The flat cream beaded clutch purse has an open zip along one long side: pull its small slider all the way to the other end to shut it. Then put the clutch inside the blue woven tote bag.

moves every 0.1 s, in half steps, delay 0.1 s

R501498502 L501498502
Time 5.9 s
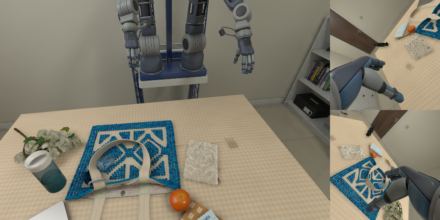C538 R466580441500600500511500401080t513490603i518589604m503590605r489590602e470504541 L581589437500600500489500599081t513510603i518411604m503411605r489410602e546502524

Lm500501500
R499498502 Li498500500m500516499r500509501
L499498502i496500500m500537488r500536496
Li496500500m501547468r502554473
Li497500500m502536463r502545457
Lm501517472r502522461
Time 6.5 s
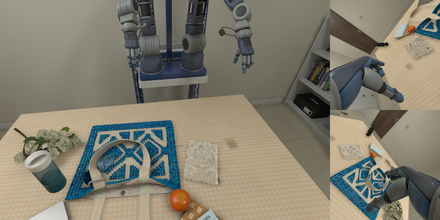C538 R466580441500600500511500401080t513490603i518589604m503590605r489590602e470504541 L581589437500600500489500599063t513510603i514411604m504459578r491463579e546502524

hold
Lm500502494
Rt500501500i500499500m500499500r500499500 Lt500499500i500501500m500500496r500499496
R507506494500496500500t500505501i500497501m500498500r500496500 L498506492t500488501i500511501
R519520478500492500500t500521504i500489503m500493501 L492518475499504502500t500486501i500514501
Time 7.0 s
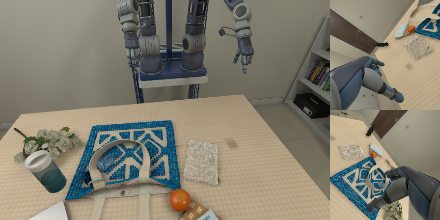C538 R466580440500600500511500401080t513490603i518588605m503589605r489589602e470504541 L581589437500600500489500599059t513510603i513412604m505464563r491467557e546502524

R533536460498484501500t500502501i500498501m500497500 L484536453499506502500t500486501i500515501
R544548445498478501500 L479550435497508505500t500488500i500513500
R550556438499476502500 L477556425497508505500t500487500i500513500
R553558435499474502500 L476556424497508505500t500497500i500501500
R553558435498474501500 L474558422497510505500t501484498i501514498m501500498r500500498
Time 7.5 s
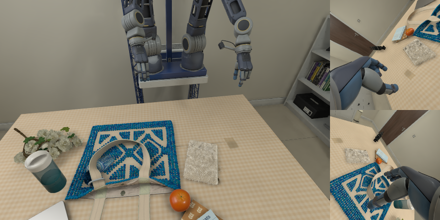C538 R477592427499600500528500404078t513494605i518585606m503586605r490586602e471502523 L576601421496600499495501600027t513489605i513435605m505463563r491466556e552505509

R553558435498474501500 L474558422495510505500t500498500i500504500m501500500r500500499
R555560432496472501500 L475558420495508505500t500497500
R555560432496472501500 L475558420495508505500t500492499i500508499m499500500
R555560432498474501500 L473560418497510505500t499500500i499499500m499500500r500500501
R555558432498474501500 L475560420497510505500
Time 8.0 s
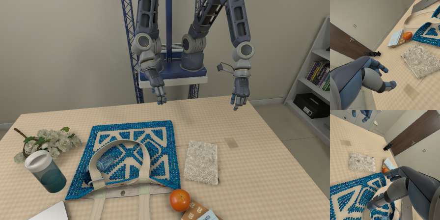C538 R493610406498600498553500415079t512494605i518585606m503586605r490586602e486510488 L569619397491600497505504600013t513479604i513444605m505463562r491466555e565519483

R555560432498472501500 L473558418495510505500
R555560432498472501500 L475558420495508505500t500502500
R555560432498472501500 L473558418497508505500i500499500
R555558432498474501500 L473560418497508505500
R555560432498474501500 L473560418495510505500
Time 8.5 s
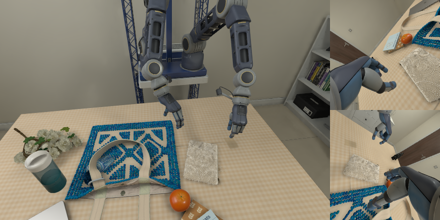C538 R508627387498600497573499432079t512494605i518585605m503586605r490586602e493526464 L561636374486599495513507599019t512483604i513439605m505463562r491466556e568538463

R555560432498474501500 L475560420495510505500
R555560432496474501500 L477558425497508505500
R555558432496472501500 L477556434497508505500
R553560433499472502500 L480554445
R553560433499474502500e525616446 L486554460
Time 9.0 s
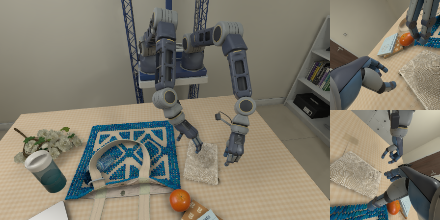C538 R523644368497600495588500453079t512494605i518585606m503586605r490586602e499550447 L555652355481598494520509598019t512483604i513439605m505463562r491466556e564562448

R547562442498478501500e519616454 L487550472498500501500
R535562460498484499500 L491544482
R518560475498490499500 L493530489
R508556490 L497514497
R501548498 L498500501
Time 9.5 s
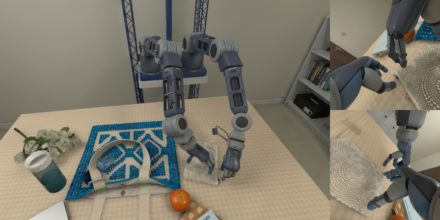C538 R531661358498600494594500465079t513494605i518585605m503586605r490586602e501574438 L553662350481598494520510597019t512483604i513439605m505463562r491466556e562573444

R502538501
R501532502
R499528502
R498520501
hold
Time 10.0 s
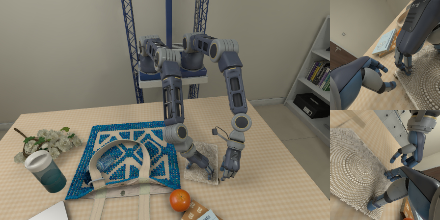C538 R531668358499600493594498465080t512493604i518586605m503586605r490586602e500580437 L553662350481598494520510597019t512483604i513439605m505463562r491466556e562573444

hold
Rm500499500
hold
Ri500499500
Ri499498500
L501494502
hold
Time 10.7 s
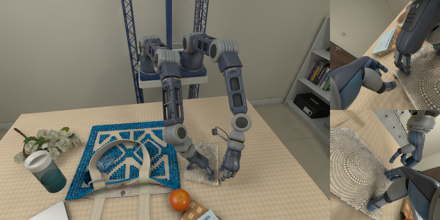C538 R531668358500600493594498465080t512492604i518587605m503586605r490586602e500580437 L553662350481598494520510597019t512483604i513439605m505463562r491466556e562573444

hold
hold
Rt501502501i500497501 L496510499
R496516507 L493524496
L493526498
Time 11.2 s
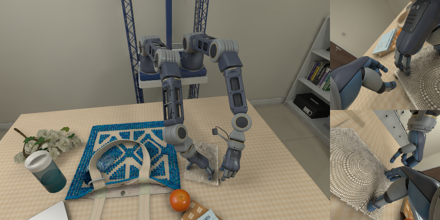C538 R531669358499600493594498465080t512492604i518587605m503586605r490586602e500580437 L552664350481598494520510597019t512483604i513439605m505463562r491466556e561576443

Ri499496502m500499501 L498522499
L499518498
Rt502503501 L500516500
Rm501499500 L499508502
Ri500496501
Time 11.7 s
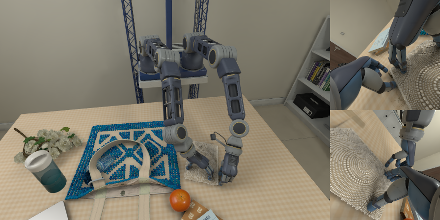C538 R531668358500600492594498465080t512492604i517586605m503586606r490586602e500580436 L552669349481598494520510597019t513483604i513439605m505463562r491466556e561580443

Lt500496500i500504500
Ri500495501 L499504502
Li500504500
Lt500497500i500504500
Rt502504501 Lt500497500i500504500
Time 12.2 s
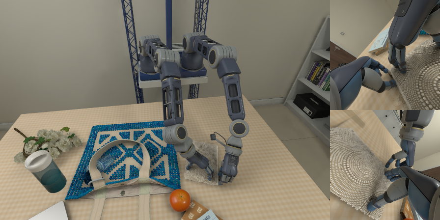C538 R531668358500600492594498465080t512492604i518587605m503586605r490586602e500580437 L552669349481598494520510597014t513479604i513442605m505463562r491466556e561580443

Li500505500
Ri499494502m500499500 Lt499498501i500505500
Lt499497501i500505500
Li500506500
Lt499495500i500502500
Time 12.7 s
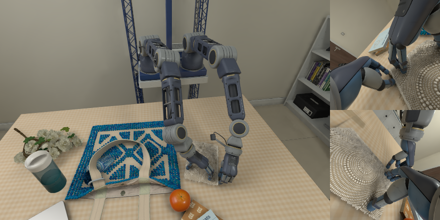C538 R531668358500600492594497465080t512492604i518586605m503586605r490586602e499580436 L552669349481598493520511597008t513475605i513446606m505463562r491466556e561580443

Rt502505502m500498501 Lt499495500
Ri499494502 Lt500494500
Lt500495500
Rt501504501i500497501m500499500r500497500 Lt500494500
Rt501509502i500496501m500498500r500495500 Lt500497499i500503499
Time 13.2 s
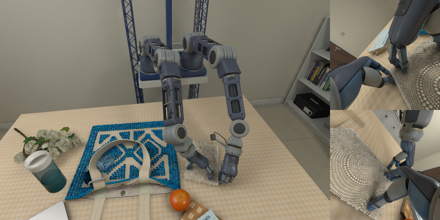C538 R531668358500600492594497465080t512492604i518585605m503585606r490585602e499580436 L552669349481598493520511597001t512469605i513447606m505463562r491466556e562580443

Rt500515503i500493502m500496500 Lt501494498i502509498r500500499
Rm500495500 L500504506t501493497i502511497m501500498r500500498e494500500
Rt500511502i500493502m500496500 L504504524t501493497m501500497
Rt501507501i500495501m500498500r500499500 L508502546t501494498i501510497r500500498
Rt501505501i500496501m500499500 L514502562t501493497i501511496m500500497r500500498
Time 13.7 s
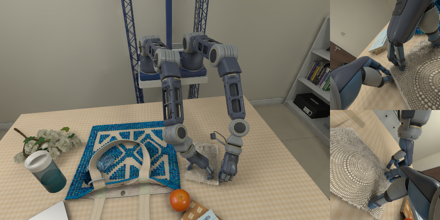C538 R531668358500600493594498465076t512496605i518586605m503584605r490581602e500580437 L553669353481598493520511597000t512466604i513448606m506463560r491466554e565576444

Rt501503501i500497501 L517502574t501491497i501513496r500500498
Rt501503501r500499500 L519504580t501490496i502514495m500500497r500500498
Rt501502500i500498500 L517504580
Rm500499500 L517504580t502488495i503516494m500500497r500500498
Rt501502500 L516502578
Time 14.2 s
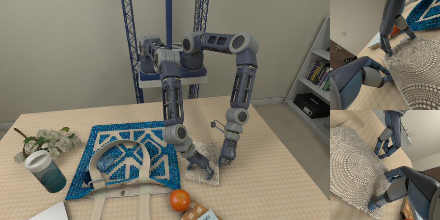C538 R531668358500600493594498465079t511494604i518587605m503584605r490580602e500580437 L557670370481598493520511597000t512466604i513448606m506463556r491466551e588572454

Rm500499500 L516500568t502487495m500500498r500499498
R495516505t501502501 L510500555
L508500547m500499498r500499498
L507500544e537514538
L509500541e531516533
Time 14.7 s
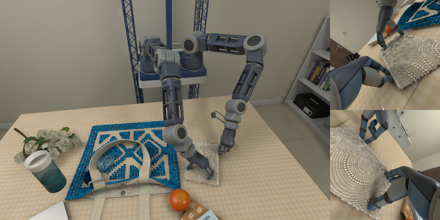C538 R531668358500600492594497465079t511493604i518586605m503584605r490580602e499580436 L560669386481598493520511597000t513465604i514448606m506462553r491465548e610580472

L507500535r500499499
L506500521
L503502512
Li502520493
R493516504502502506500 Lt500497498i502518493
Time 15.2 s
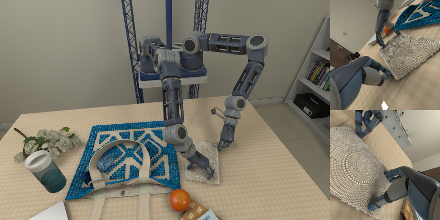C538 R532668358500600493594497465079t511493604i520586605m503584605r490580602e500580436 L561669390480598493520511597000t514455600i513447606m506462553r491464547e614582476

hold
hold
Lt501498499
R493518504
hold
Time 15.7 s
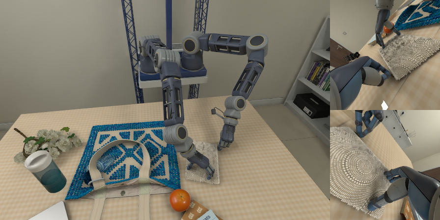C538 R532668358500600493594498466079t511493604i520586605m503584605r490580602e500580437 L561669390480598493520511597000t514456600i513448606m506462553r491464547e614582476

Lt500503501i502512496m500500499r500499498
R493516504 L503502503t500506502i502509497
R495512503 L499498498t499512503i500499499m500500502r500501502
R495508503 L497498495t499521504i499489501m500501506r501504506
R497506505 L497498495t499523503i499484501m500501507r500502506
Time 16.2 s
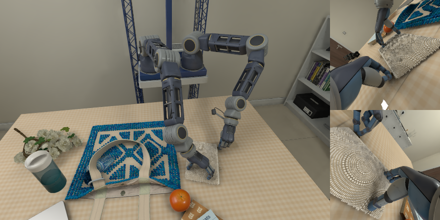C538 R532668358500600493594498465079t511493604i520586605m503584605r490580602e500580437 L562670390481598494520510597000t513468603i513450604m506463554r491465548e613582475

R497502505 L497490497i499484501r500502506
R499500502 L498472499i500489500r500500505
R499496502i499499500 L498458499500498500500t500505500i500495500m499500504
R499492504t501501500 L493458498500494500500t500515500i500487500
R499480504 L489466499502486499500t500526499i500477499m500500503e501492504
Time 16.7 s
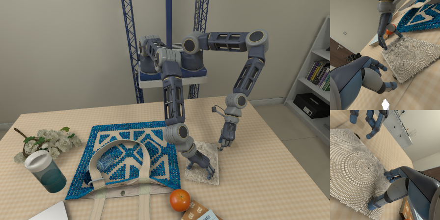C538 R532667358498600493594499465076t512495605i518583606m503584605r490580602e500579437 L561663389481598493518510598028t513488605i513431606m505463561r492466556e612575475

R500458506 L487474497504476499500e505512503
R499434511t500498500m500502500r500506500 L486482495506468498500e500522494
R490414517i500504499 L484484494504466499500
R476412521500504500500t500510500i500497499m500490500r500490500e502420524 L482486494504464499500
R457432526500518500500t500512500i500494499m500488500r500489500 L482486494504464499500
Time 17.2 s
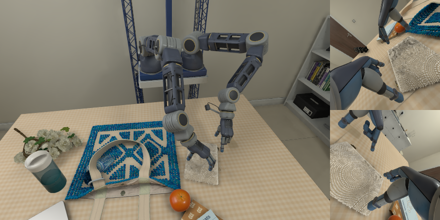C538 R529650361498600493593500463074t512496605i517582606m503583605r490582602e501563441 L557658387484598492490506599060t512510603i513413604m505463563r492466556e611578473

R442458530501530498500i500492499m500488500r500489500 L482488494506464498500
R424476534501536498500t500507499i500492499m500495500r500496500 L480488493506466498500e471502468
R414484537502536499500i500496500m500496500r500497500 L482490492504466499500e472502470
R413486539502536499500i500496500 L482492494504464499500e467502467
R413488537501536498500t501507500i500497500m500497500 L482492492504464499500e464502466
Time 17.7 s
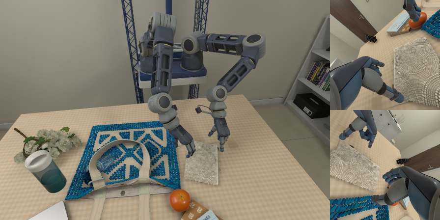C538 R510643370497600495577499436050t512508604i517572605m503571605r490571602e494545448 L552655385487599492458502591060t513511603i513413604m505463563r492466556e604578465

R413490537501536498500t500501500i500498500m500499500 L482494492502464499500e467506469
R411488538502536499500 L482498494501464502500
R411488540502536499500 L482500494497466503500
R413488539501536498500 L482500494495466503500
R413490537501538498500e478474518 L483502496497464503500
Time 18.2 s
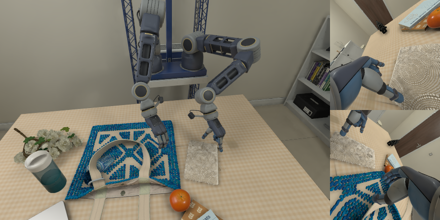C538 R486640380498600497552499414047t513510604i517570605m503569605r490570602e485534455 L548655383488598487431501572060t513511603i513413604m505463563r492466556e595580458

R413488537501538498500 L483502496497464503500e466520474
R413488537502536499500 L482504494494464502500e464522474
R413490537502536499500 L484506494494464502500e462522475
R416492536501536498500 L484508494495466503500
R424498534501532498500 L484506494497466503500
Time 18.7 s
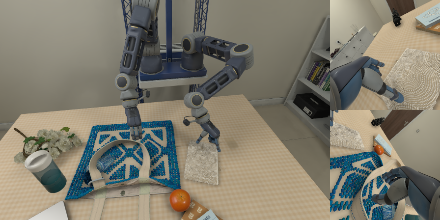C538 R463638389499600499519499402047t512509604i517570605m503569605r490570602e479528459 L543657380491597480411501546060t513511603i513413604m505463563r492466556e586585451

R431508530502524499500 L483504496497466503500
R442522525502516499500 L484506496497470503500
R450536523 L489504497496478501500
R456542522 L494500500498486501500
R465540517
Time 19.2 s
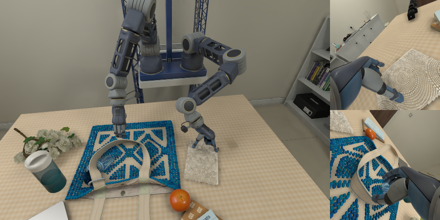C538 R448645396500600500506500400047t512509604i517570605m503569605r490570602e475532456 L540658379494597475403500523060t513511603i513413604m505463563r492466556e578588447

R478528512 L500498500
R489514507
hold
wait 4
R501496502
hold
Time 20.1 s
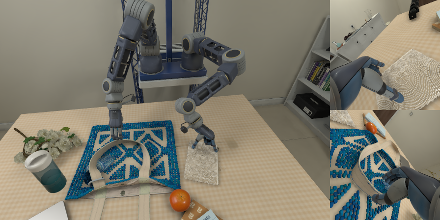C538 R444649397500600500507500400047t512509604i517570605m503569605r490570602e474535453 L540658379494597475403500523060t513511603i513413604m505463563r492466556e578588447

R501496502
hold
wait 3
Lt500503499i501494498m499499505r500500501
Lt500510495i502487493m498488522r499500512
Lt500516490i504482490m498457534r498477537
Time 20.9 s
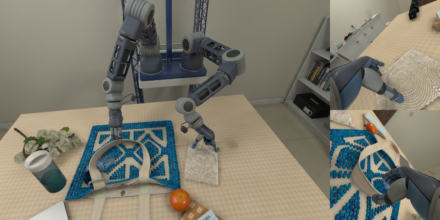C538 R445649397500600500507500400047t512509604i517570605m503569605r490570602e474535453 L540658379494597475403500523067t513514602i514408603m505462570r492467559e578588447

Lt500517488i504484489m498439526r496443538
Lt500512490i503487490m500441508r499429520
Li502490491
Li501496496m501482493
Lm500492496r500487493
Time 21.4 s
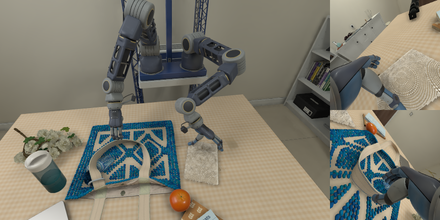C538 R445649397500600500507500400047t512509604i517570605m503569605r490570602e474535453 L540658379494597475403500523081t513531589i518389590m504394593r490396592e578588447

R501502502 L499504502i500501500
R501520502e500504494 L497522503r500495497e498522499
R501536502e502530475 L496540501e493534498
R499548502e506542467 L494550502
R501550502t500505500i500495500m500495500r500495500e506546467 L494548502498498501500t500497503i500505504m500505504r500505504
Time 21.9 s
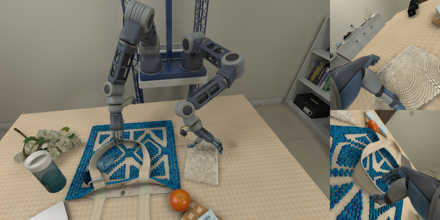C538 R445654397500600500507500400047t512509604i517570605m503569605r490570602e474538451 L539664379494597475403500523081t513531589i518390590m503390591r490389588e577592447

R501548502e503542472 L499540502t500496504
R501536502i500495500m500495500r500495500e503534479 L501528502i500505504m500505504r500505504
R501518502t500504500i500495500m500495500r500495500e501520489 L501514502t500497503i500505504m500505504r500505504
Rt500504500i500495500m500495500r500495500e497508497 Li500505504
Ri500495500m500495500r500495500 L499506502t500497502i500505504m500506504
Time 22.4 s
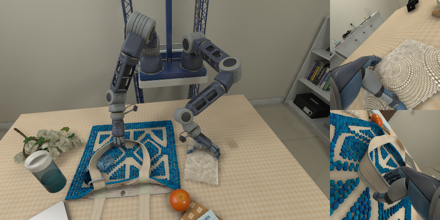C538 R445664397500600500507500400034t513516604i517562605m503562605r490563602e475547445 L539672379495597474402501522081t513528593i518396595m504393595r490393592e575598446

Rt500504500i500495500m500495500r500494500 Lt500501498i500507504m500507504r499506504
Ri500495500m500495500r500494500 Li500508505m500507504
Rt500504500i500494500m500495500r500494500 Li500508505r499506504
Rt500504500i500494500m500495500r500494500 Li500508505m500507504r499506504
Rt500504500i500494500m500495500r500494500 L495508503i500510505r499506504
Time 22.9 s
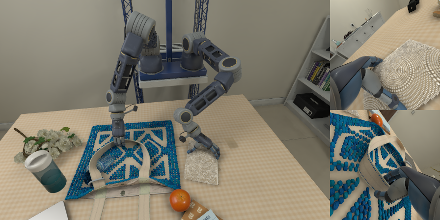C538 R445664397500600500507500400021t513521604i517554606m503554605r490554602e475547445 L540671379497597474402502521081t513530591i518400599m504396597r490396594e575597446

Rt500504500i500494500m500495500r500494500 Li500512506m500507504r500507504
Rt500504500i500494500m500495500r500494500 Lm500507504r500507504
Rt500504500i500494500m500495500r500494500 Li500507503m500507504r499507504
Rt500504500i500494500m500495500r500494500 Lm499508504r499507504
Rt500505500i500494499m500495500r500494499 Lr499508504
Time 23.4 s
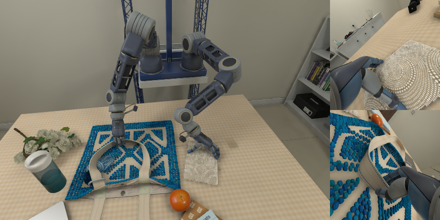C538 R445664397500600500507500400007t513526604i517546606m503547605r490545603e475547445 L540671379498596474402503521081t513530591i518403601m504398599r490398596e575597446

Rt500505500i500493498m500495500r500494499 Lm500508504
Rt500505500m500495500r500495500 Lm500508504r500508504
R501492502t500506500m500494500 Lm500509504r500508504
R501476502t500507500i500496499r500498500 Lr500503501
R503454503t501512496i500495498m500496498 Lm500509504
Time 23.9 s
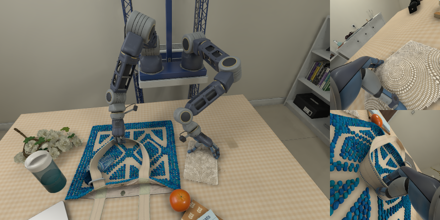C538 R445662397500600500507500400001t513528606i518542605m503541607r489539603e475545446 L540671379498596474402504521081t513529591i518404601m504399601r490399597e575597446

R505432503t503529487i498484493m501491495
R505418505t506542474i497476486m502486491 Lt500493505i500512505m500508502r499504502
R505412505t507544471i496474484m503485491 L491512504t500480511i499522506m499513502r499506502
R505412505 Lt501466514i499531507m500518503r500509503
R506414509 Lt501464513i499532506m499517503
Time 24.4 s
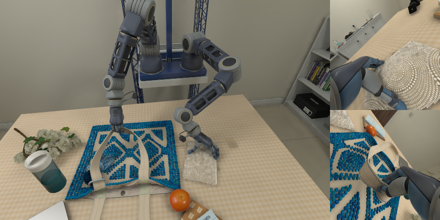C538 R446644398500600500507500400000t513532605i518542605m503540606r489538602e475532455 L540670379497596473402503521081t514523595i518409603m504404601r490402598e575597446

R507414513 Lt501465510i499529504m499514503
R507414519i496473484m503485491 Lt501466506i499526501m499512503r500502501
R508414525498500501500 Lt500464501i498526497m500511502
R509410535492500500500 Lt499464499i498526495m500512501r500502501
R512408545487500499500 Lt498467495i498525494m500511500
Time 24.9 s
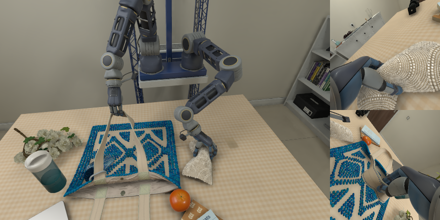C538 R448618403500600497507497400000t513532605i518542605m503540606r489539602e474514478 L540669378495596473402501522050t518490606i518430608m504425605r490409600e576596446

R514410552487500499500 Lt498467495i499529490m500515498r500512503
R513412557487500499500 Lt498468489i499529490m500520496
R512412561487500499500 Lt498472487i499529490m500523496
R514412561489500499500 Lt500475485i500527491m500519497r498509502
R514414561489500497500 Lt500479489
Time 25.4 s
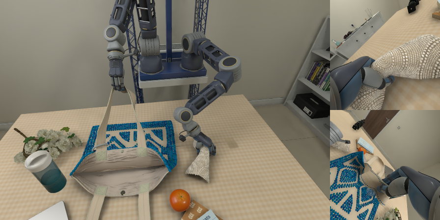C538 R452595418501599486506486401000t513533605i518542605m503540606r489539602e472503509 L539671379497597474402502522009t517471602i517450604m504450602r492413601e575597446

R514416561487500499500 L497510503t500477488i499526490m500509499
R514418561487500499500 L497492503t500473486i498527488m500509498r498509502
R510424555489500499500 L495468503t501471485i498528488m500509498
R507442544492500500500 L492440502t501468483i498529487m500510497r499508501
R506462530 L490426501499504502500t500473488i498525489m500508498
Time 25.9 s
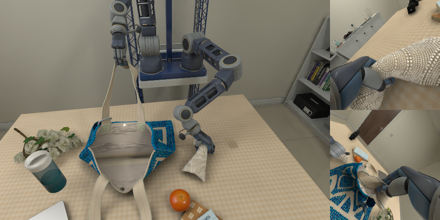C538 R455575431501597475506475403000t513533605i518542605m503540606r489539602e471504539 L538665379495597475402501522008t516475603i518454606m504455603r490422603e576593446

R504480515498500499500 L481432499501514502500t500478492i498522491m500507498e507462504
L474442496501524502500t501473489i497525488m500508497r500503500e505468503
L463448493500530500500t502469485i497527486m500509496r500504500e501472502
L457448493498534501500t503464482i496529484m501510495r500505500
L450450492498536501500t504461479i495530483m501511495r500506499
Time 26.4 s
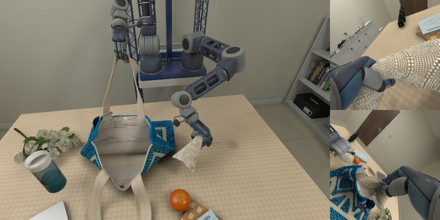C538 R455573433502597474506474404000t513533605i518542605m503540606r489539602e472504542 L530649377489597477410500543008t515476604i518456606m503457604r490427603e576583447

L452448492500536500500r500506499
L450450492500536500500r500506499
L450450492498536501500m497510494r500506499e494478502
L450450492498536501500t503460478r500506500e492482500
L450450492500536500500i495529482r500506500e492482500
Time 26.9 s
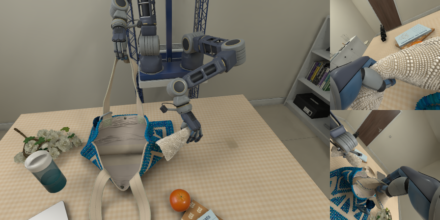C538 R455573433502597474506474404000t513533605i518542605m502540606r489539602e472504542 L517636375482597481428500570007t516477604i519456606m505457604r490437601e575576447

L450452492500536500500m499511494r500505500
L448452491500536500500r500505499
L446452491500536500500r500505499
L446450491498538501500r500504499
L448452491498538501500r500503500e487494497
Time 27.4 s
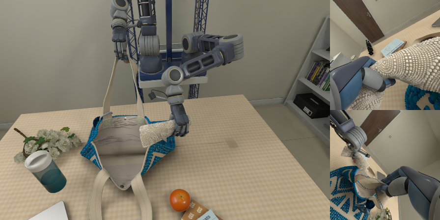C538 R455573433502597474506474404000t513533605i518542605m502540606r489539602e472504542 L502624372477597488455500589006t516476604i518457605m504458604r490444601e571570447

L446454491501536502500r500503500e480496495
L446454491501536502500e475498492
L446452491498536501500r500503500
L448456491498534501500r500503500
L454460491500532500500m500510494
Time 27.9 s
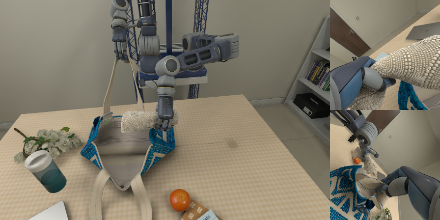C538 R455573433502597474506474404000t513533605i518542605m502540606r489539602e472504542 L488612369474597496486500599006t517476604i518458605m504458604r490448601e564569446

L464470495500526500500r500503500
L477478498498516501500
L490488501498508501500r500502500
Lr500503499
hold
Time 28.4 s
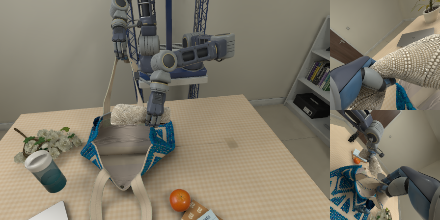C538 R455573433502597474506474404000t513533605i518542605m502540606r489539602e472504542 L482607368474597499498501600006t517476604i518458605m504459604r490452600e560568445

L501498502
Lr500501500
Lt502460477
hold
R499498504 L501498502502502499500r500501500
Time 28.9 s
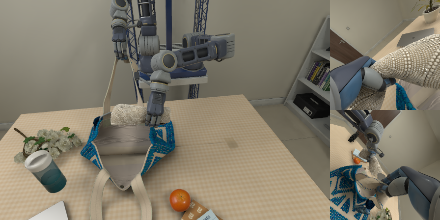C538 R455573433502597474506474404000t513533605i518542605m502540606r489539602e472504542 L482608368474597499498501600006t517476604i518457605m504459604r490454600e560568445

hold
L499498504r500501500
Lr500501500
L501498502
Lr500501500
hold
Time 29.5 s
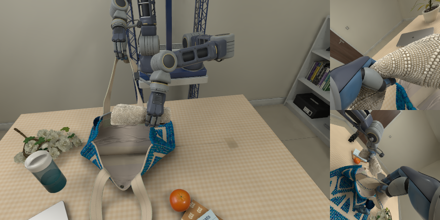C538 R455573433502597474506474404000t513533605i518542605m502540606r489539602e472504542 L482608368474597500499500600006t517476604i518458605m504459604r490456600e560568445

Lm501510494r500501500
L494498502r500501500
L476502502502502499500
L451508500503502497500t502459478m502510495r500501500
L421514498504502493500e414516485
L404520498504502491500r500501500e391522487
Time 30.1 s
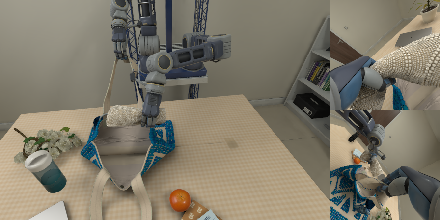C538 R455573433502597474506474404000t513533605i518542605m502540606r489539602e472504542 L475609368476597501499498600005t517476604i518458605m503459604r490457600e549570443

L401534499504502491500t502459477
L413548500504502493500m500511493r500501500
R499496502 L439566503503502495500r500501500
L466580505
L485586506r500502500
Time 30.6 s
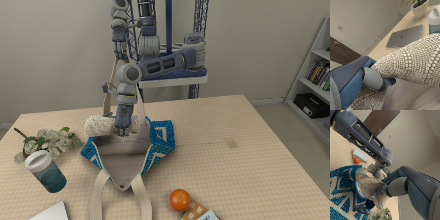C538 R455573433502597474506474404000t513533605i518542605m502540606r489539602e472504542 L454623368483598505500495600005t517476604i518458605m504459604r490458600e527579442

L494584508
L498572509499500504500e511542493
L501562512500500508500r500502499e518544491
L501558512500500508500e519536495
L501556512500500508500t502460478i496523487m501509494e520534497
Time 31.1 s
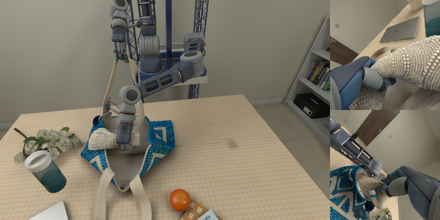C538 R455573433502597474506474404000t513533605i518542605m502540606r489539603e472504542 L452644370479598505500495600005t517476604i518458605m504459604r490459600e530589441

L501548512500500508500t499473490i498512494m500498499r499493502e518528497
L503540510500500506500t497501500i500487501m499481502r499476503
L500520506t496519501i499473501m500469502r498469502
Lt497523500i497470499m500473500r500477500
Lt498521499i497475497m501481498r501488499
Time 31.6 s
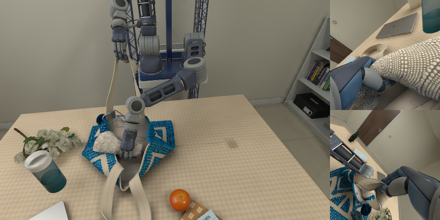C538 R455573433502597474506474404000t513533605i518542605m502540606r489539603e472504542 L452654371474597505500495600026t513482604i521444607m502442606r488439603e533594440

Lt500512498i496484496m502486497r501493499
L501494502i496491497m502490497r501495499
Lt500500499i499502500m501496499r501498499
Lt500487502i501511502m500505501r501501500
L501496502t501470501i501520502m499512502r501504501
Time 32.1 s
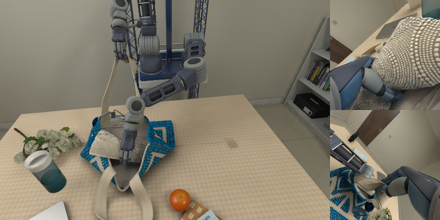C538 R455573433502597474506474404000t513533605i518542605m502540606r489539603e472504542 L452654371475597505500495600076t513506603i516417603m504418603r489420602e533594440

Lt503455495i500527499m499516500r501507501
L501496502t504453489i500528497m500515499r500507500
L501496502t503469490i500522496m500513498
Lt501487495i500515497m500512499r500504500
L501496502t500500501i500509499r500503500
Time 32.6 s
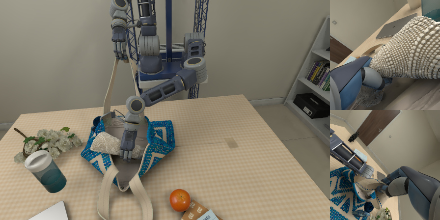C538 R455573433502597474506474404000t513533605i518542605m502540606r489539603e472504542 L452653371475597505500495600008t514463599i517445604m504439603r490429602e533594440

L501494502t500506503i500504500m500504501
Lt500505502m500502501
L500492500t500503501i500503500r500501500
L499474498499500498500t500501500i500503500
L500454494500500494500t501500500i500502500m500501500
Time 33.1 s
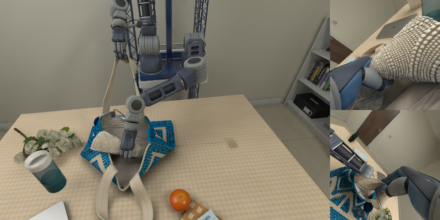C538 R455573433502597474506474404000t513533605i518542605m502540606r489539603e472504542 L452652371475597505500495600018t512475603i518445605m503444605r490431602e532592440

L500440492499500490500t501500500
L499432490499500490500i500502500
L504426491500500492500t500498500m500501500
L507420494t500498500
L511408495499500498500e501464504
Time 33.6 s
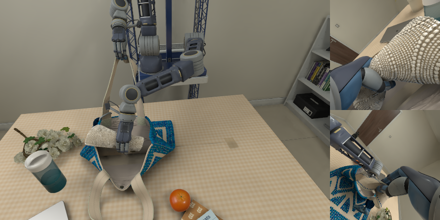C538 R455573433502597474506474404000t513533605i518542605m502540606r489539603e472504542 L452636369482598505499495600025t512480604i518443606m503444605r490432602e528582441

L514396496i500503499m500501500
L523396500
R500494500 L537404509
R499482488 L563430519498498499500
R498468476 L584458530494498500500
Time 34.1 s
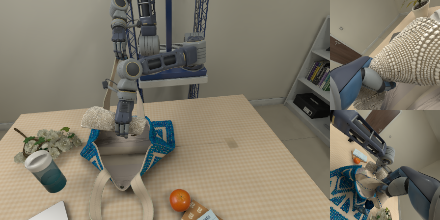C538 R455572433502597474506474404000t513533605i518542605m502540606r489539603e472504541 L459610369483598504499495600026t512482605i518442605m503443606r490432602e536569443

R495458466 L596482537494498500500e618472509
R494452460 L599496540493496498500e616482516
R491450457 L597502541493496498500
R493450456 L597502541494498500500
R493450456 L599502540494498500500e600486536
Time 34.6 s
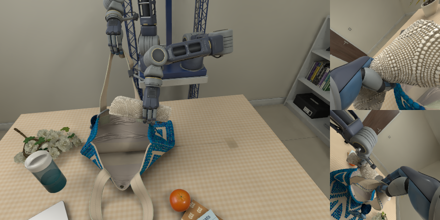C538 R453561422502597475506475403000t513533605i518542605m502540606r489539603e474502532 L485608378484599497496502600026t512482605i518442605m503443606r490432602e567562448

R493450456 L599502540495498497500e595490541
R491450457 L599502540495498497500e590492545
R492452454 L599502538494496500500e590492551
R492454454 L599502538494496500500e587496556
R491456457 L597502541493498498500e582498561
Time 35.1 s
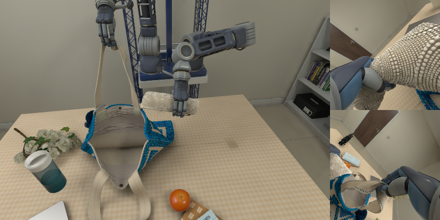C538 R451548409502597475506475403000t513533605i518542605m502540606r489539603e473502521 L512609388485598490493509599026t511482605i518442605m503443606r490432602e592560461

R491462465 L595502539493498498500e575498565
R495470474 L586502536496498499500e566500562
R496482486 L567500526498498499500e548500550
L544500518498498499500e531502533
L521500511
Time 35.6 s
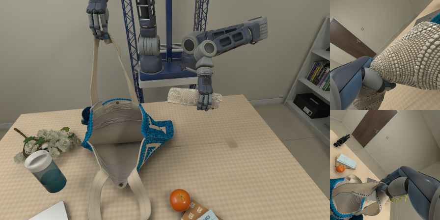C538 R450542401502597475506475403000t513533605i518542605m502540606r489539603e472502515 L534610396487598485492514599026t511482605i518442605m503443606r490432602e607560476

hold
hold
hold
hold
hold
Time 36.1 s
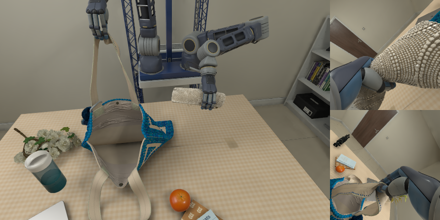C538 R450542401502597474506474404000t513533605i518542605m502540606r489539603e472502515 L535610397488598485491514599026t511482605i518442605m503443606r490432602e608560477

L498496501
hold
hold
hold
hold
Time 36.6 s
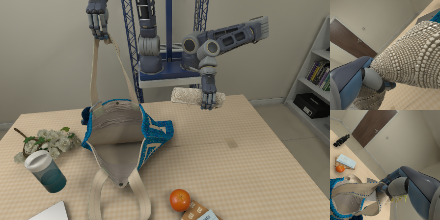C538 R450542401502597474506474404000t513533605i518542605m502540606r489539603e472502515 L535610397488598485492514599026t511482605i518442605m503443606r490432602e608560476

hold
hold
hold
hold
hold
hold
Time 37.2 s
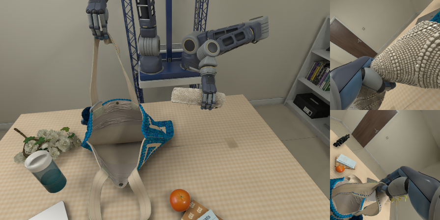C538 R450542401502597474506474404000t513533605i518542605m502540606r489539603e472502515 L535610397488598485491514599026t511482605i518442605m503443606r490432602e608560476

R503508518 L490494486
R507524533 L481492468
R509538549 L476490455t501496500
R509546558 L472488449e465508460
R510552562 L470486448
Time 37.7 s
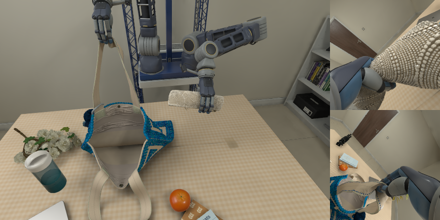C538 R451548409502597474506474404000t513533605i518542605m502540606r489539603e473502521 L531609389488598485492514599027t511482605i518442605m503443606r490432602e603560472

R510554563 L466488449
R510556563 L461490454501500502500
R509556560 L452492459e455512460
R509556558 L440494466503502503500
R508554556 L428496471506504507500
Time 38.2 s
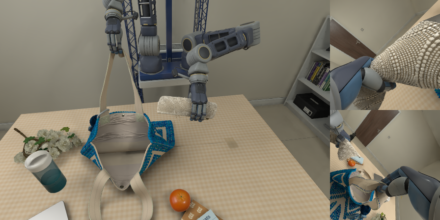C538 R454565426502597474506474404000t513533605i518542605m502540606r489539603e473503537 L518607375486598487492512599027t511483605i518442605m503443606r490432602e589563458

R506544546 L422496479506506509500
R505530534e501504520 L419498484506506509500e441516464
R503514518 L418500488506504507500e439518464
L418500488506504507500e436518467
L419498490506504509500
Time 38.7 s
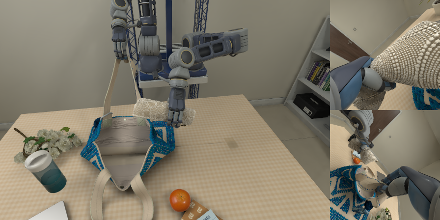C538 R455573433502597474506474404000t513533605i518542605m502540606r489539603e473504542 L499607371479598494496506600027t511482605i518442605m503443606r490432602e576565451

L423500489506504509500
L438500491505504505500
L455500495503502503500
L479498499
L494496502
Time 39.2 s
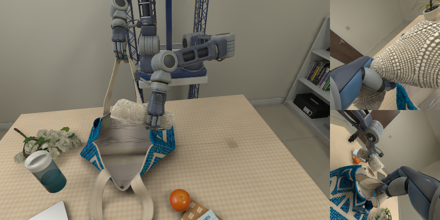C538 R455573433502597474506474404000t513533605i518542605m502540606r489539603e473504542 L482608368474597499498500600027t511482605i518442605m503443606r490432602e560568445

L501496502500500500500
hold
hold
hold
hold
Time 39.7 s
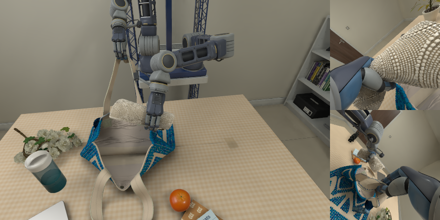C538 R455573433502597474506474404000t513533605i518542605m502540606r489539603e473504542 L482608368474597499498500600027t511482605i518442605m503443606r490432602e560568445

L477502500501500498500
L450506498503502495500
L421512500505502495500e418516486
L408520497504500493500e398524487
L402534498504500491500
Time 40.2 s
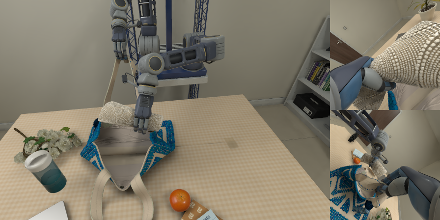C538 R455573433502597474506474404000t513533605i518542605m502540606r489539603e473504542 L467611368478598503499497600027t511482605i518442606m503443606r490432602e543571442

L411548500504502491500
L436564502
L464578503
L483584506
R501498504 L492584508
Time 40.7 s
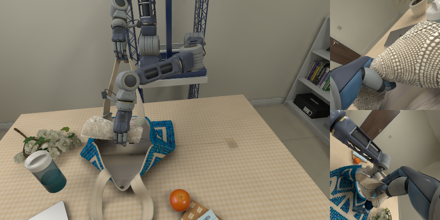C538 R455573433502597474506474404000t513533605i518542605m502540606r489539603e473504542 L452630368483598505500495600027t511482605i518442606m503443606r490432602e527580442

L498574509501500504500
L501564510500500506500e517542494
L501556512500500508500
L501556512500500508500t501496500i500503500m500500499
L501550512500500508500t501505500i500494501m500491501r500494500
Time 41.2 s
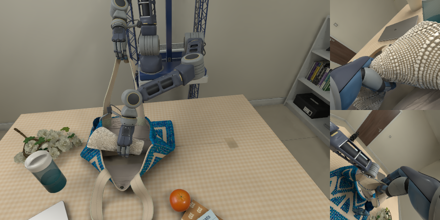C538 R455573433502597474506474404000t513533605i518542605m502540606r489539603e473504542 L452648370477597505500495600028t511483605i518442606m503443605r490432602e531590440

L501542510500500506500t501521499i500477500m500475501r500484499
L502522506499500504500t501530496i500469496m500471499r500479498
Lt501526495i499472494m500471496r500483497
Lt502517494i499481493m500479494r500488498
Lt502509495i499489495m500486494r500494499
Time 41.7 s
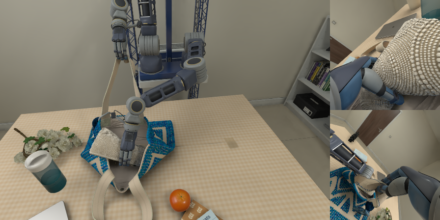C538 R455573433502597474506474404000t513533605i518542605m502540606r489539603e473504542 L452654371474596505500495600081t512516601i518407602m503409604r490410600e533594440

Lm500492496r500495499
Lt500499499i500501500m500500499r500502502
Lt500482506i500512505m500509503r500505503
Lt499497502i501506503m500506503r500501500
Lt500498502
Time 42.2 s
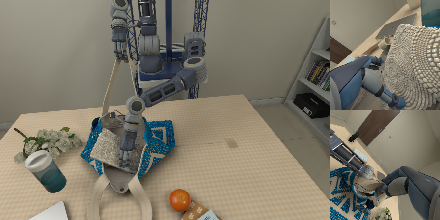C538 R455573433502597474506474404000t513533605i518542605m502540606r489539603e473504542 L452654371474596505500495600081t513512601i517408602m504405602r490408601e533594440

L502498501t500501500i500499500r500501500
Lt500484504i500510503m500506501r500503502
Lt500501500i500499500m500501500r500499499
Lt500504499
Lt500509497i500494498r500497498
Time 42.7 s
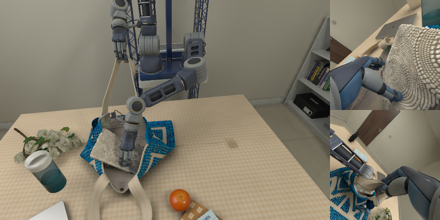C538 R455573433502597474506474404000t513533605i518542605m502540606r489539603e473504542 L452654371474596505500495600081t512512602i518408602m504407603r489407600e533594440

Lt500506498
Lt500502499m500499500
Lt500499500
hold
hold
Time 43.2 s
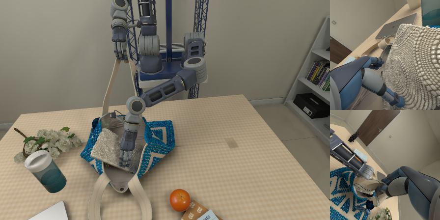C538 R455573433502597474506474404000t513533605i518542605m502540606r489539603e473504542 L452654371474596505500495600081t512515600i518406602m504406603r489406599e533594440

hold
hold
hold
Lt501500500
hold
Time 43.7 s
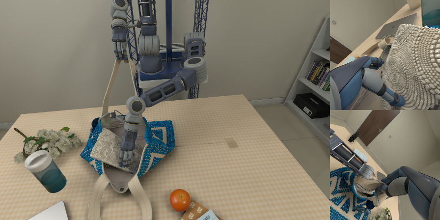C538 R455573433502597474506474404000t513533605i518542605m502540606r489539603e473504542 L452654371474596505500495600081t512515600i518406602m504406603r489406599e533594440

hold
hold
hold
hold
hold
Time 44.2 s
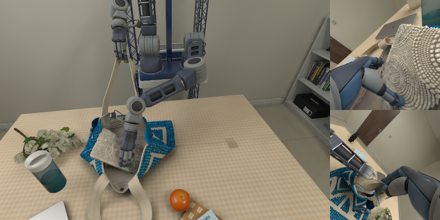C538 R455573433502597474506474404000t513533605i518542605m502540606r489539603e473504542 L452654371474596505500495600081t513515600i518406602m504406603r489406599e533594440

hold
hold
Lt501500501
hold
hold
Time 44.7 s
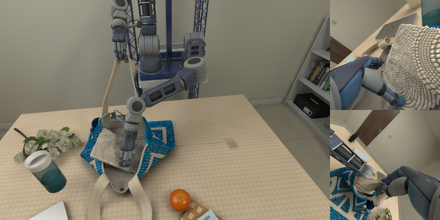C538 R455573433502597474506474404000t513533605i518542606m502540606r489539603e473504542 L452654371474596505500495600081t513516601i518406602m504406603r489406599e533594440

hold
hold
hold
Lt500500499
L500488500499498498500
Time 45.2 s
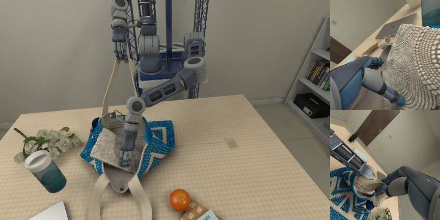C538 R455573433502597474506474404000t513533605i518542606m502540606r489539603e473504542 L452654371474596505500495600081t513515601i518406602m504406603r489406599e533594440

L499468496501500496500t500500499
L498448494500500492500
L500436492499500490500
L502428491500500492500
L504424491500500494500e487468505
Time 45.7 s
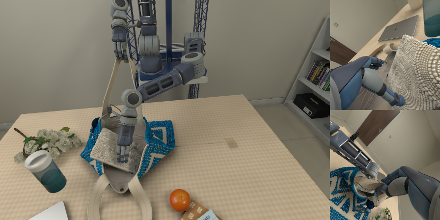C538 R455573433502597474506474404000t513533605i518542606m502540606r489539603e473504542 L452641369480598505500495600081t513515600i518406602m504406603r490406599e529586441

L507416494e493466504
L512404497499500498500e502454506
L518392497e508450506
L527392499
R497492497 L546408503500504500500
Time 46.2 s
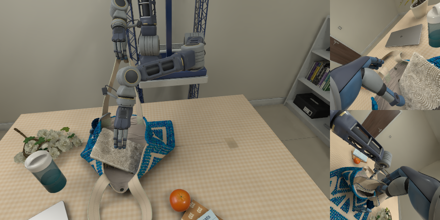C538 R455573433502597474506474404000t513533605i518542606m502540606r489539603e473504542 L456616368482598505500495600081t513515600i518406602m504406603r490406599e530574442

R488478485 L572432508498512501500
R481464474 L594460513498516499500
R477454467 L605480516498518499500
R473450461 L608490518498520501500e619500513
R475450459 L609494515499520502500e617508519
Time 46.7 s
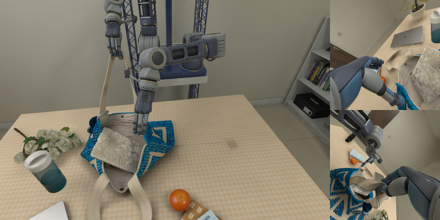C538 R450564425502597475506474404000t513533605i518542606m502540606r489539603e473503535 L480605370483598505514497599081t513515600i518406602m504406603r490406599e557567444

R477450458 L607494516498518501500e605508524
R479448458 L608492518498518501500e601510530
R483450457 L608494518498518501500e595516533
R486452454 L605494516498518501500
R489452451 L588494514498516501500
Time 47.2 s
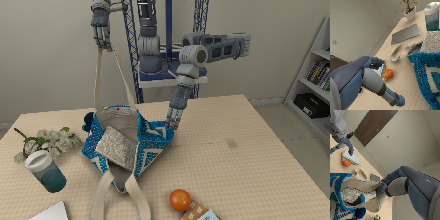C538 R445551413502597475506475403000t513533605i518542606m502540606r489539603e472502523 L509604374484598506530500595081t513515600i518406602m504406603r490406599e584570453

R493452450 L567496512498512501500
R495456456 L541498508500506500500
R497462464 L517498504
R498472476
R499486490
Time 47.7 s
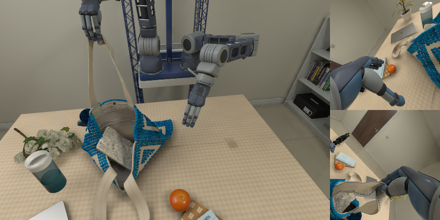C538 R444541401502597475506475403000t513533605i518542606m502540606r489539603e471503513 L519604376484598506536500593081t513515600i518406602m504406603r490406599e591572457

hold
hold
L501498502
hold
hold
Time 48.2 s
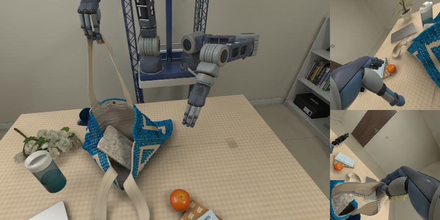C538 R444541401502597474506474404000t513533605i518542606m502540606r489539603e471503512 L519604376484598506536500593081t513515600i518406602m504406603r490406599e591572457

hold
R497496503
hold
hold
R501496504
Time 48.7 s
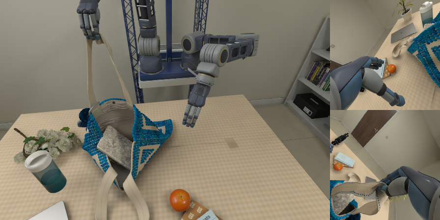C538 R443541401502597474506474404000t513533605i518542606m502540606r489539603e471503512 L519604376484598506536500593081t513515600i518406602m504406603r490406599e591572457

hold
hold
hold
hold
hold
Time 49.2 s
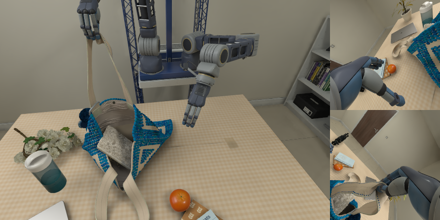C538 R443541401502597474506474404000t513533605i518542606m502540606r489539603e471503512 L519604376484598506536500593081t513515600i518406602m504406603r490406599e591572457

hold
hold
hold
hold
hold
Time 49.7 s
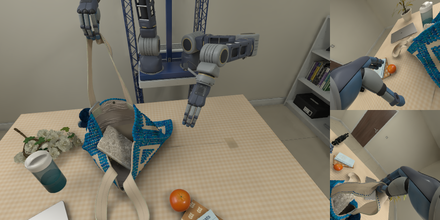C538 R443541401502597474506474404000t513533605i518542606m502540606r489539603e471503512 L519604376484598506536500593081t513515600i518406602m504406603r490406599e591572457

hold
hold
hold
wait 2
R507496486
R515496469
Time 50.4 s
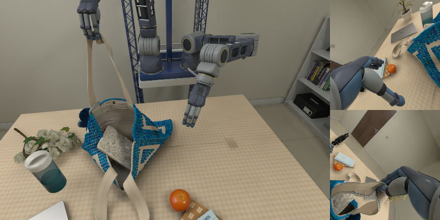C538 R444541400502597474506474404000t513533605i518542606m502540606r489539603e471503511 L519604376484598506536500593081t513515600i518406602m504406603r490406599e591572457

R520498451
R523500438
R524508432
R520514433
R515520436501500502500
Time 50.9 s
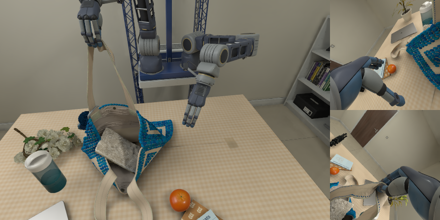C538 R449543383502597475506475403000t513533605i518542606m502540606r489539603e471506497 L519604376484598506536500593081t513515600i518406602m504406603r490406599e591572457

R511524439
R508522452502500499500
R506514467
R502504485 L499496502
R501498498498500501500
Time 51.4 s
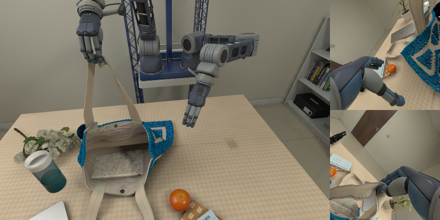C538 R452549372502597476506476403000t513533605i518542606m502540606r489539603e470510486 L519604376484598506536500593081t513515600i518406602m504406603r490406599e591572457

hold
hold
hold
hold
hold
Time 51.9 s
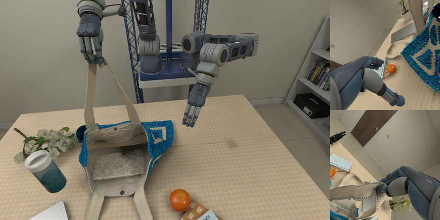C538 R452549372502597476506476403000t513533605i518542605m502540606r489539603e470510486 L519604376484598506536500593081t513515600i518406602m504406603r490406599e591572457

hold
hold
hold
hold
R498520499502500501500
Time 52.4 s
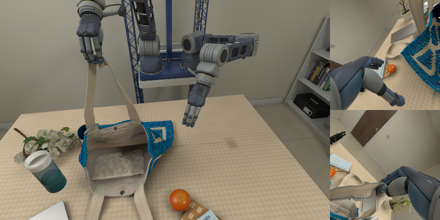C538 R452549372502597476506476403000t513533605i518542605m502540606r489539603e470510486 L519604376484598506536500593081t513515600i518406602m504406603r490406599e591572457

R497546495506500500500
R498574492508500500500
R499592490508500500500
R499604488511500501500
R497608490511500501500
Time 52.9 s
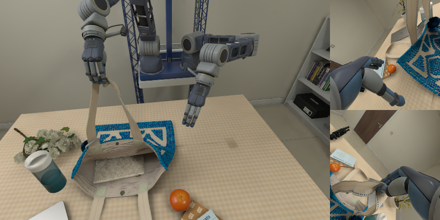C538 R451570369501599483506483402000t513533605i518542605m502540606r489539603e469514479 L519604376484598506536500593081t513515600i518406602m504406603r490406599e591572457

R495608495511500501500
R494608502511500501500
R496608509510500499500
R494606518508500500500
R492604525506500500500
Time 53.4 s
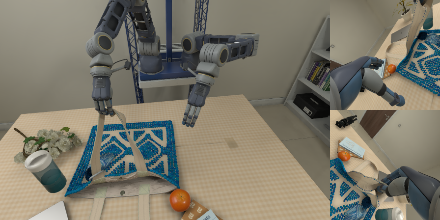C538 R450600370501600492507492401000t513533605i518542605m502540606r489539602e464520470 L519604376484598506536500593081t513515600i518406602m504406603r490406599e591572457

R492604527506500500500
R493606529506500500500
R493604531506500500500
R492598533506500500500
R493594535506500500500
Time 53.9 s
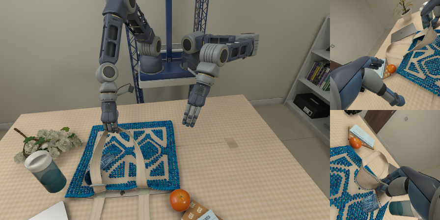C538 R448625377500600498506498400000t513533605i518542605m502540606r489538602e455526465 L519604376484598506536500593081t513515600i518406602m504406603r490406599e591572457

R491584535
R493574537
R494566539
R494564541e418554509
R492564541e420558510
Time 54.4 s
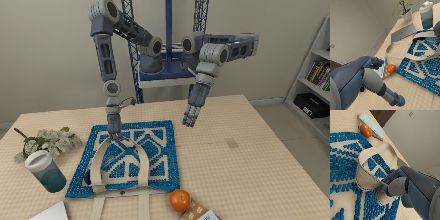C538 R446647386500600500507500400000t513533605i518542605m502540606r489538602e435537464 L519604376484598506536500593081t513515600i518406602m504406603r490406599e591572457

R492562541t506540473i496474484m503486491e430558510
R494552534t503529484i498484492m501495495r499507501e445552510
R497540528t500501497i499506499m500516501r498519501e463540508
R498522517t499480500i500520501m499526500r498525501
Rt500476500i500523499m501521499r501521499
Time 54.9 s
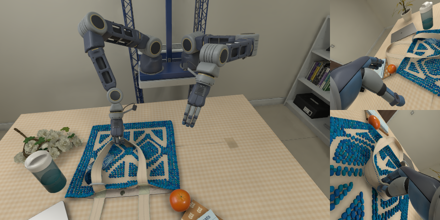C538 R444661395500600500507500400006t512532603i518549606m501552607r488554604e417552467 L519604376484598506536500593081t513515600i518406602m504406603r490406599e591572457

Rt500476501i500521499m502515498
Rt500490500i500509499m502506499r502506499
Rt500498500
R501494502
R501478502
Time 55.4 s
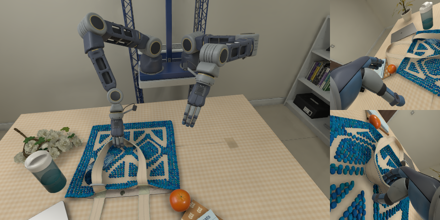C538 R444661395500600500507500400043t513511604i518567605m504566605r490567602e417551467 L519604376484598506536500593081t513515600i518406602m504406603r490406599e591572457

R501458504
R500444506
R499438513
R495434522
R494430533
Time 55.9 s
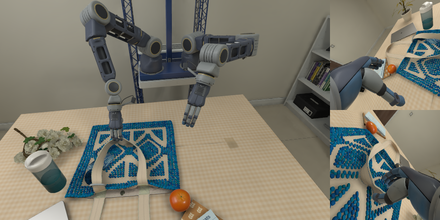C538 R444647397500600500507500400042t513512604i518567605m504566605r490567602e424538473 L519604376484598506536500593081t513515600i518406602m504406603r490406599e591572457

R491426544
R488426551
R491440544
R494458533
R496478517
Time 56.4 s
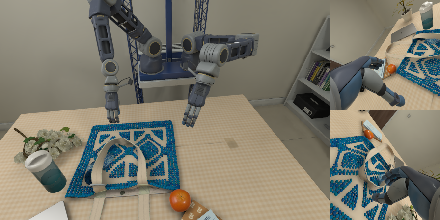C538 R442631408500600500506500400042t513512604i518567605m504566605r490567602e431523487 L519604376484598506536500593081t513515600i518406602m504406603r490406599e591572457

R498492507
L501498502
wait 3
R502498501
R502498499
hold
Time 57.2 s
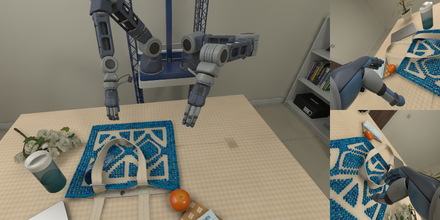C538 R442630408500600500507500400042t513512604i518567605m504566605r490567602e431522487 L519604376484598506536500593081t513515600i518406602m504406603r490406599e591572457

hold
hold
hold
hold
hold
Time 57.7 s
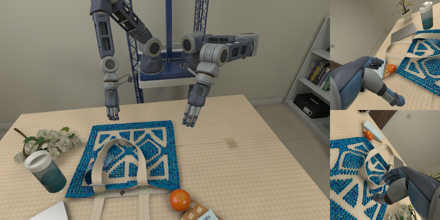C538 R442630408500600500507500400042t513512604i518567605m504566605r490567602e431522487 L519604376484598506536500593081t513515600i518406602m504406603r490406599e591572457

hold
hold
hold
hold
hold
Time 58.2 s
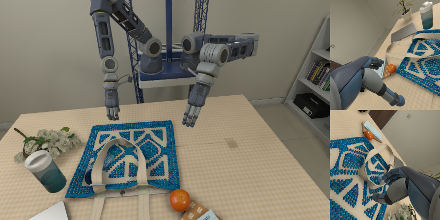C538 R442630408500600500507500400042t513512604i518567605m504566605r490567602e431522487 L519604376484598506536500593081t513515600i518406602m504406603r490406599e591572457

done
